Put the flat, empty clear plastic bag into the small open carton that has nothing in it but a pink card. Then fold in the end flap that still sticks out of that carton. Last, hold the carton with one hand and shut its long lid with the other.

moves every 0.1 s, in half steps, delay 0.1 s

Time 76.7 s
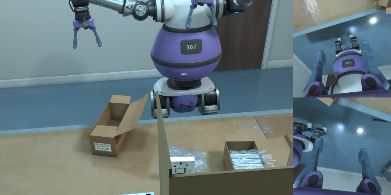C531 R426623577500600500400500494100e409579654 L554600560500600500400500494100e625559595

hold
R512506493494498498500
R530516481486494496493
R550526470476490496500
R565534460471488494496
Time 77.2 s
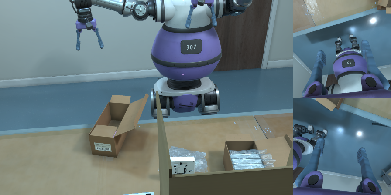C531 R432626573502599490401501489093e408582654 L554600560500600500400500494100e625559595

R570538455467488493500
R573538453465488493496
R575536452465486493500
R578536449467486493496
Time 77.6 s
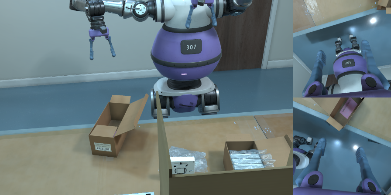C531 R449634562509593465402502479085e406591652 L554600560500600500400500494100e625559595

R579536447471490494500
R573532445475494493500e504638433
R569528444479498494500e523648421
R571524436482500497500e543632410
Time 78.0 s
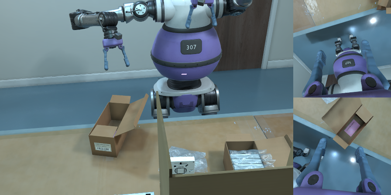C531 R465642550515584449404501474081e407618637 L554600560500600500400500494100e625559595

R577524430488504499496
R578522426492508498500
R574520425496510499500
R572518424499510502500
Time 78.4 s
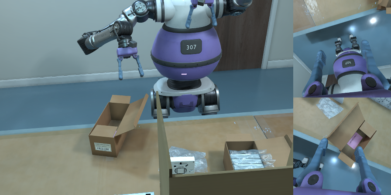C531 R482647534513581443402501478077e422638615 L554600560500600500400500494100e625559595

R570516424500512500496
R570516424500514500500
R568518423502514501500
R568520423502512501500
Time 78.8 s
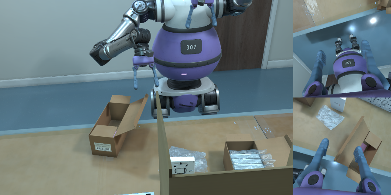C531 R498650516507582443401500488073e442642596 L554600560500600500400500494100e625559595

R568522423502512501500
R566530425500514500500
R563542428500514500497
R558558433501512498500
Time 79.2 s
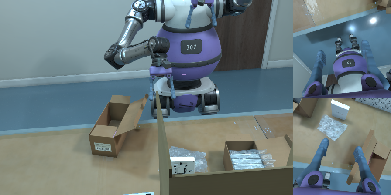C531 R513656499501582443400500497073e462641585 L554600560500600500400500494100e625559595

R549570441501512498500
R543582449500510500500
R535586456500508500500
R523574467501508498500
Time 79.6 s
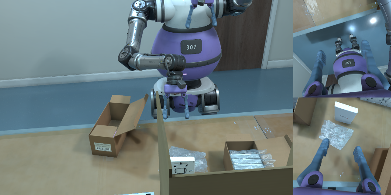C531 R524672488497583444400500505070e478642581 L554600560500600500400500494100e625559595

R513554481501506498500
R502530492
hold
hold
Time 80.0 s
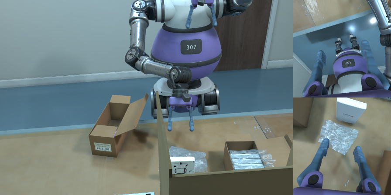C531 R526679485496583444400500507070e482643581 L554600560500600500400500494100e625559595

R498502499
R499508498
R500526492
R499548487
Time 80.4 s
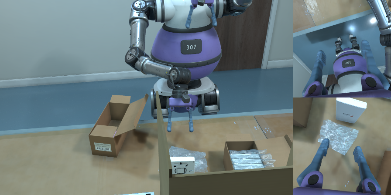C531 R526682484496583444400500507070e483643581 L554600560500600500400500494100e625559595

R499568481
R498580479
R498574483
R499560489
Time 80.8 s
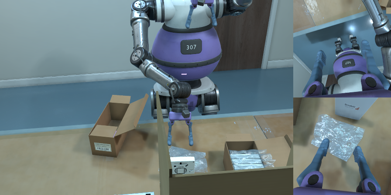C531 R525698480496583444400500507070e491644582 L554600560500600500400500494100e625559595

R499546496
R500534500500500500485
R500516500
R499508502500500500490
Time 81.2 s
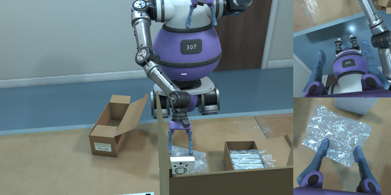C531 R525704479496583444400500507070e495644582 L554600560500600500400500494100e625559595

R500508500500500500490
R498510501500502500490
R498510501500502500490
R498510501500500500490
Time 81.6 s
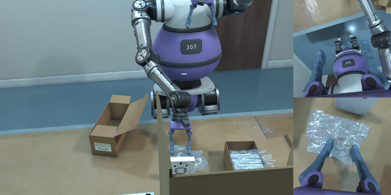C531 R526704479496582443400500508049e495644582 L554600560500600500400500494100e625559595

R499510502500500500490
R498512501500500500490
R498512501500500500490
R498512501500500500490
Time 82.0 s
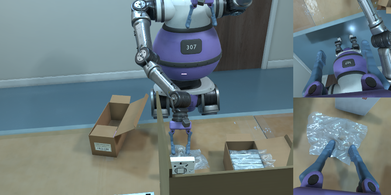C531 R526704479496581442400500507031e495645582 L554600560500600500400500494100e625559595

R498510501500500500490
R495502503502500501490
R495476505504502501490e478494496
R492444506504502499490
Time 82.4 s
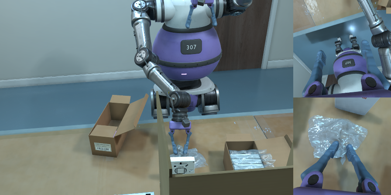C531 R525703479495582442400500508011e492645582 L554600560500600500400500494100e625559595

R487420509504500499494
R477410515506500500495
R470408519509502498500
R461406523509504498500
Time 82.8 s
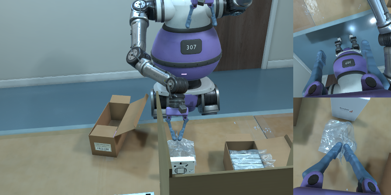C531 R521684483496584446400500508002e481642581 L554600560500600500400500494100e625559595

R455406527511504499500
R452408531511504499500e450470493
R452410533511504499500
R447412535511504499500
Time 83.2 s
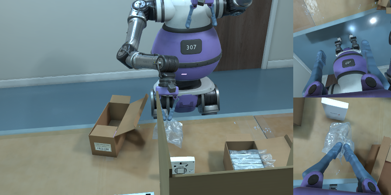C531 R510663489495588452401501511002e470637580 L554600560500600500400500494100e625559595

R440418538511502499500
R432428544511502499500
R427438549511504499500
R427448547511504499500
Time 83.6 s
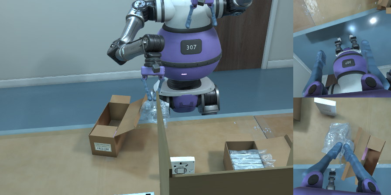C531 R496647499495591459401501513002e459633582 L554600560500600500400500494100e625559595

R438464539508502500500
R455478529506502500500
R477490515
hold
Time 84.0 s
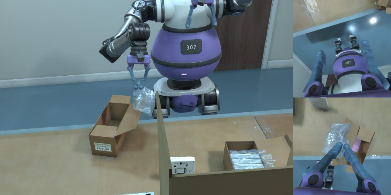C531 R486641506496593463401501515002e452631584 L554600560500600500400500494100e625559595

hold
hold
hold
hold
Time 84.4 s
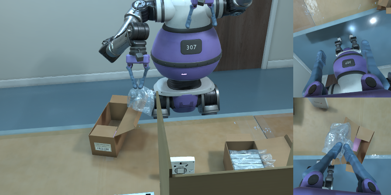C531 R486641506495593463401501515002e452631584 L554600560500600500400500494100e625559595

R479502515504502501500
R454504531508504500500e461498521
R432504544511504499500e435484532
R419508553513504497500e418472544
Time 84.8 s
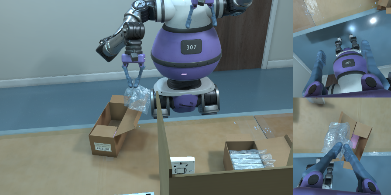C531 R477642512494594468401500517002e444630589 L554600560500600500400500494100e625559595

R417518554515504498500e415470554
R422530551513504497500e429484555
R437554543511504497500e449506552
R454578533509504498500
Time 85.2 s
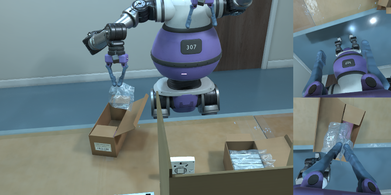C531 R461649523496597477402500520002e428627601 L554600560500600500400500494100e625559595

R474592518506502500500
R490598506
R498600501
R500598500
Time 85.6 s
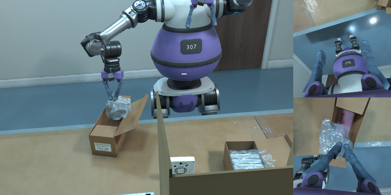C531 R457671526496598480402500521002e426634608 L554600560500600500400500494100e625559595

R500586500
R500572500
R500558500
R502546501500500500523
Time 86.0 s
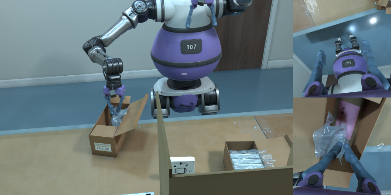C531 R457687526496598480402500521002e427640610 L554600560500600500400500494100e625559595

R500524500
R500504500500500500540
R500496500500500500531
R500496500
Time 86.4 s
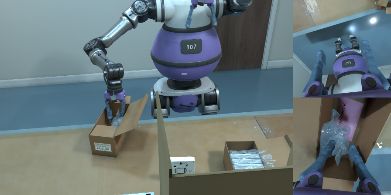C531 R457690526496598480402500521045e427641610 L554600560500600500400500494100e625559595

R500494500
R500490500
R496480501
R491474502
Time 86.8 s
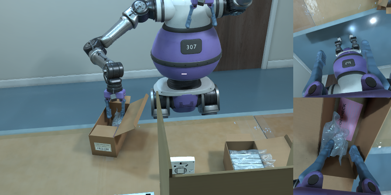C531 R457688526496598480402500521045e427640610 L554600560500600500400500494100e625559595

R494482500
hold
hold
hold
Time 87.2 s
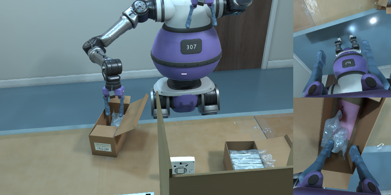C531 R456686526496598480402500521045e426639610 L554600560500600500400500494100e625559595

hold
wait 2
R502500501500500500532
hold
R502500501
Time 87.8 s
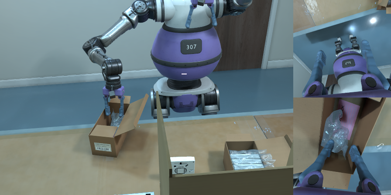C531 R456686526496598480402500521046e426639610 L554600560500600500400500494100e625559595

R505498497
R520498489500504500500
R538500481500508500500
R553500481498508499500
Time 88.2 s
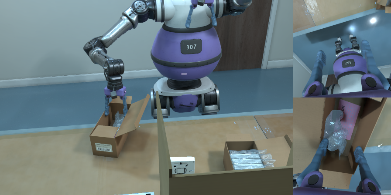C531 R460685524495598480403500524074e430640607 L554600560500600500400500494100e625559595

R562498486498508499500
R564500493500508500500
R565500497500506500500
R564498501500506500500
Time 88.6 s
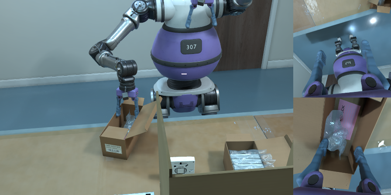C531 R474685521494598480404500530074e437643601 L554600560500600500400500494100e625559595

R564500501500508500500
R558500501500506500500
R545500502500504500490
R525498500498502499490
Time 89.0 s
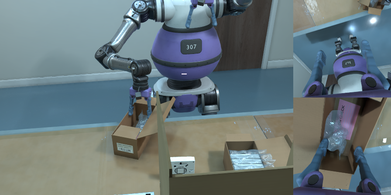C531 R487685522493598481406500534074e445645596 L554600560500600500400500494100e625559595

R508496500498502499490
R502496501500500500480
R500492500
R500470500
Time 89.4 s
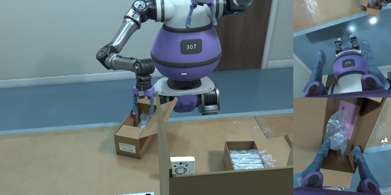C531 R488684522493598480406500535047e445645596 L554600560500600500400500494100e625559595

R499444504498500499494
R503426519494494500500
R509424542487486501493
R514448562479480501500
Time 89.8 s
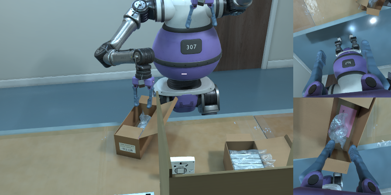C531 R489669526494596474404501530034e441642596 L554600560500600500400500494100e625559595

R517478575475478501493
R517490581473476501500
R519494582473474501492e443498559
R519508576473474501500e446494562
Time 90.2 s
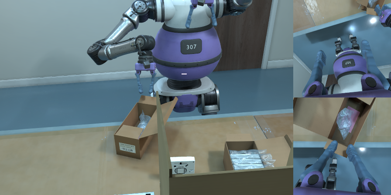C531 R493665544499589454401504511019e429643609 L554600560500600500400500494100e625559595

R518524565475476501495
R514538547479480501500
R511544528484484500500
R505528512
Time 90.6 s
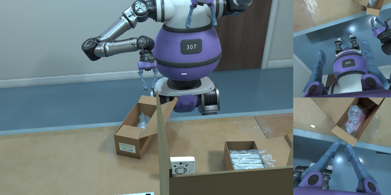C531 R497673554506579440400504495014e422643621 L554600560500600500400500494100e625559595

hold
hold
R500500500
hold
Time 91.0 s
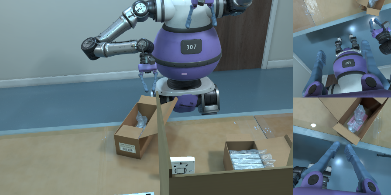C531 R497674555507579439400504494014e421643622 L554600560500600500400500494100e625559595

hold
hold
hold
hold
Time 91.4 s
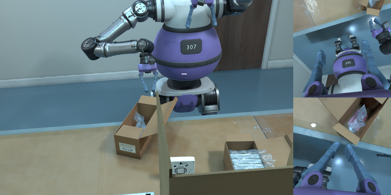C531 R497674555507579439400504494014e421643622 L554600560500600500400500494100e625559595

hold
hold
hold
hold
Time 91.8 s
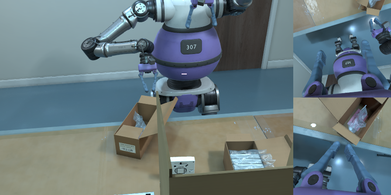C531 R497674555507579439400504494014e421643622 L554600560500600500400500494100e625559595

hold
hold
hold
hold
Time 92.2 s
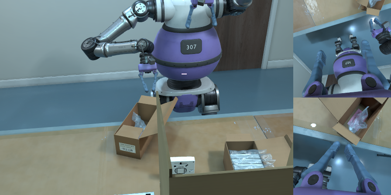C531 R497674555507579439400504494014e421643622 L554600560500600500400500494100e625559595

hold
hold
R498526491 L499522487493506502495
R497546481498498499500 L497546472484512506488
R494536469496494501500 L496564460479514509500
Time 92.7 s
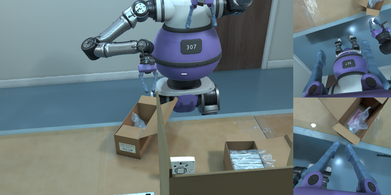C531 R496677554507579439400504494014e422645623 L554603558499600496400498497097e627561594

R491512464494492500500 L496572455475516510492
R490488466492488500500 L496576455473518509500
R490468468492486500503 L496576455475520510493
R486466467490486499500 L496576455474518512500e527532491
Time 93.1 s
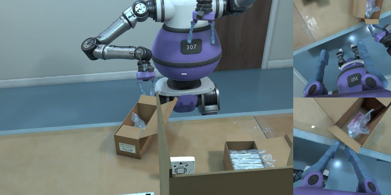C531 R495678546512576436401503486014e420642624 L553619548490597478401492511077e633569591

R487474463490484499512 L496576455472518511493
R486486461489484501500 L496574455473518509500
R485494457489486501509 L494574455475518510493
R478502459490486499500 L496574453475518510500
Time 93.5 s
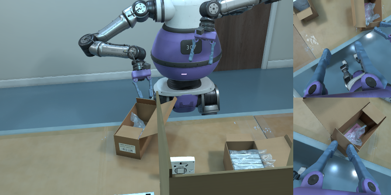C531 R491674538519571432403501474031e417638624 L551636538478590461404488527063e638578588

R468504464492488500505 L496574455472518511493
R466506474494492498500 L496574455472518511500
R468510479496496499500 L494574455475518510494
R483520487498498499500 L489572456475518510500
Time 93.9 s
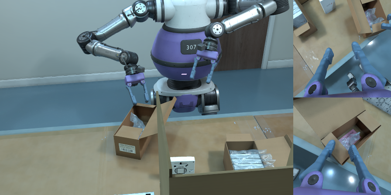C531 R485675531525567430406500467040e415635627 L550653528465578449410488543050e641590586

R495524497 L483568454475518510497
R500516500 L473560455475516510500
L460554456477514508500
L451546460481512507500
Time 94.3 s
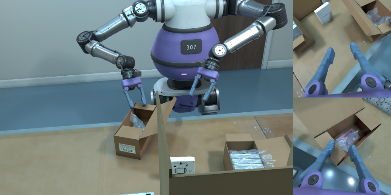C531 R483678529526566430406500466040e415636627 L545668519452565441418491557045e638606583

L450538464484508506500
L453530467486506505500
L460522473488506505500
L478512484
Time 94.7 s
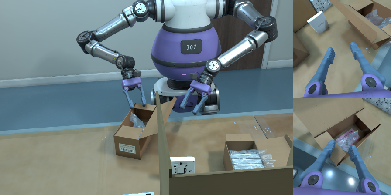C531 R483678529526566430406500466040e415636627 L534676511445556438423494564045e629617582

hold
hold
hold
hold
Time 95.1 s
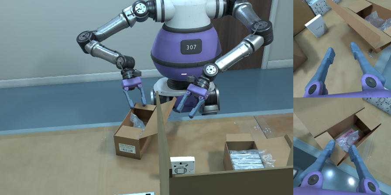C531 R483678529526566430406501466040e415636627 L532677510444554438424495564045e628618582

hold
L501500498
L499500496
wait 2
L500500500
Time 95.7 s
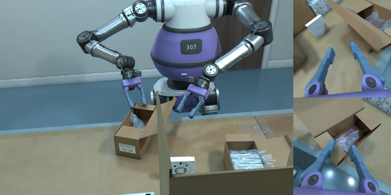C531 R483678529526566430406501466040e415636627 L532677510444554437423495564045e628618582

hold
R499506502 L495496503
L483490508500496500500
L472480513
R500508500 L465470515500498500500
L461458514500498500500
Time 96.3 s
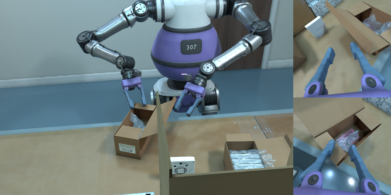C531 R483678529526566430406501466040e415636627 L528674512445554436422495563045e625617582

L455456515
L451460514
L446466516
L441472517
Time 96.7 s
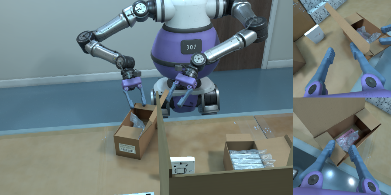C531 R483678529526566430406501466040e415636627 L518664516446554436422495562045e617612581

L439480519501500498500
L441490517499500498500
L451498514
L466504510
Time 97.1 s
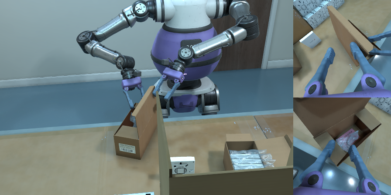C531 R483678529526566430406501466040e415636627 L505660520446555436422496562045e607611581

L486502505
hold
hold
L501502498501500498500
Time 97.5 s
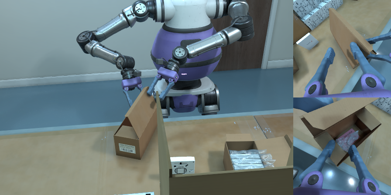C531 R483678529526566430406501466040e415636627 L502661521446554436422496562045e605611581

hold
hold
R499498502
R499490504 L498500499
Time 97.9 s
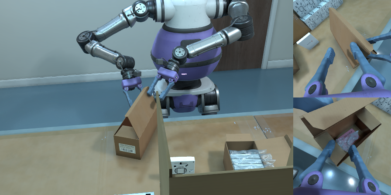C531 R483678529526566430406501466040e415636627 L502661521447555436422497562045e605611581

R495488519
R490494539
R488502553
R487512555
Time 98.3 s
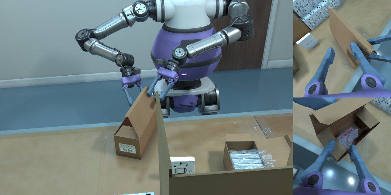C531 R482676535525567430406500466040e411631633 L502661521447555436422497562045e605611581

R491536535
R497556510e503512503
R505550489
R510528480 L496502499
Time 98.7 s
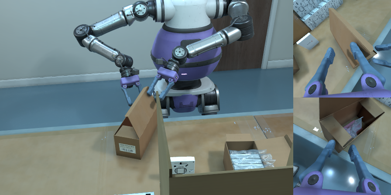C531 R480685541525567430406500466040e411632635 L502661521447555436422497562045e605611581

R508512488 L478512504
R503504495 L458524511499500498500
L448540515
R501500498 L450548516499500498500
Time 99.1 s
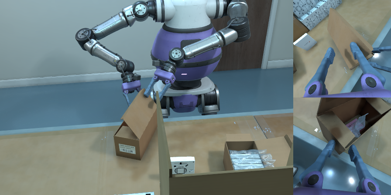C531 R482687539525567430406500466040e413634633 L495664522447555436422498562045e596615584

R501500498 L466548511499500498500
R501500498 L479542507499500498500
R501500498 L488536505
R501500496 L491528504
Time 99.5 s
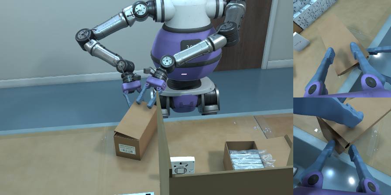C531 R482687538525567430406500466040e413634633 L488675525448556435422499562045e589621587

L496516501
hold
L500504500501500498500
hold
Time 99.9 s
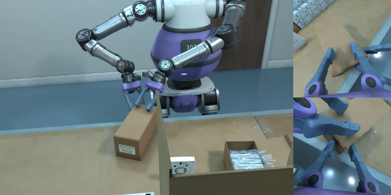C531 R482687538525567430406500466040e413635633 L487677525448555435422500562045e587622588

hold
R492480514502502501500 L518490501500500500503
R485456525504504501506 L537472500500500500512
R491430512510514503500 L558452501
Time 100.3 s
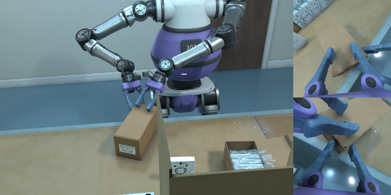C531 R480684540524567430405500467040e411630635 L490676525449556435421500562045e592620585

R500420484516522502507 L568446508502500501529
R509444444520526503500 L575446512
R513480414522528504500 L576450518500500500519
R517498399524528502500 L577452523
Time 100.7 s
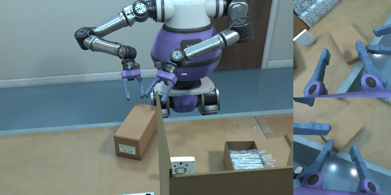C531 R481671533512576436401502484047e419637620 L505664527448556435421500562079e611610581

R517504399522528504500 L573454522500500500512
R518514410517524505500e582514410 L559462518
R514526425514520504500 L542474513
R509534453 L521486506
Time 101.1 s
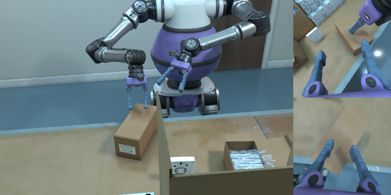C531 R484673512499586448400500503047e437641600 L520655532448555435421500562100e626604581

R501536480502504501500 L506496502
R476524496500498500500
R453508506498494499500
R431506510500494500500
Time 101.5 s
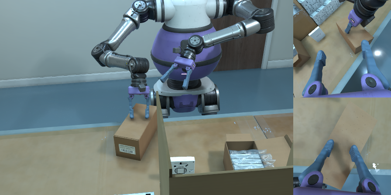C531 R482678508498587450400500505047e436642601 L522654532448556435421500562100e627603581

R420506512500492500500
R416506512500492500500
R418506513499492502500
R428506512499492502500
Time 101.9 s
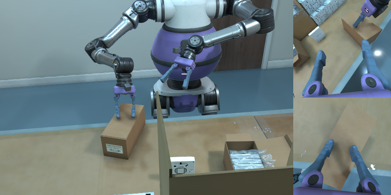C531 R466678511501586450400500499047e426638610 L521654532448556435421500562100e626603581

R444506510500494500500
R465506505
hold
hold
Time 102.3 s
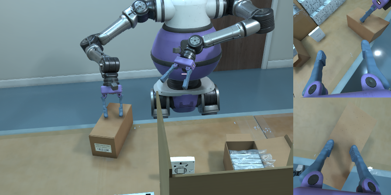C531 R457678512503586449400501495047e423637613 L521654532449556435421500562100e626603581

hold
hold
R497486505502500501507
R501464513502500501523e489480503
R509438521e484472504
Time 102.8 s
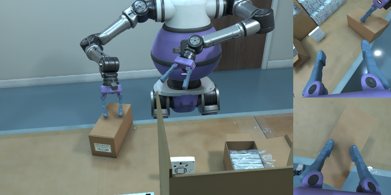C531 R456676513503587450400500495047e422635614 L521654532449556435421500562100e626603581

R519426530500500500537
R524424533
R526430534500500500515
R519444528
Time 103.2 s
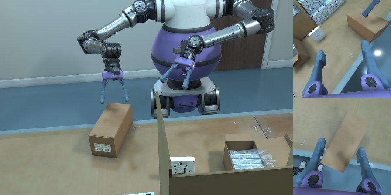C531 R461660520503586450400500495094e419629615 L521654532449556435421500562100e626603581

R516462519
R508482508
R503496503
R500500500
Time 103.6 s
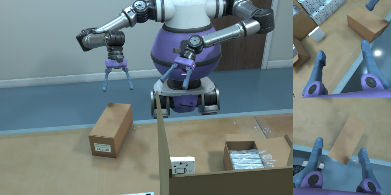C531 R464652523503586450400500495100e419628614 L521654532449556435421500562100e626603581

hold
hold
hold
hold
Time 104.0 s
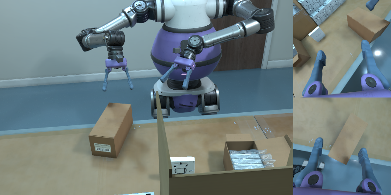C531 R464652523503586450400500495100e419628614 L521654532449556435421500562100e626603581

hold
hold
hold
hold
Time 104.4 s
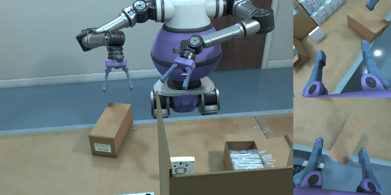C531 R464652523503586450400500495100e419628614 L521654532449556435421500562100e626603581

done
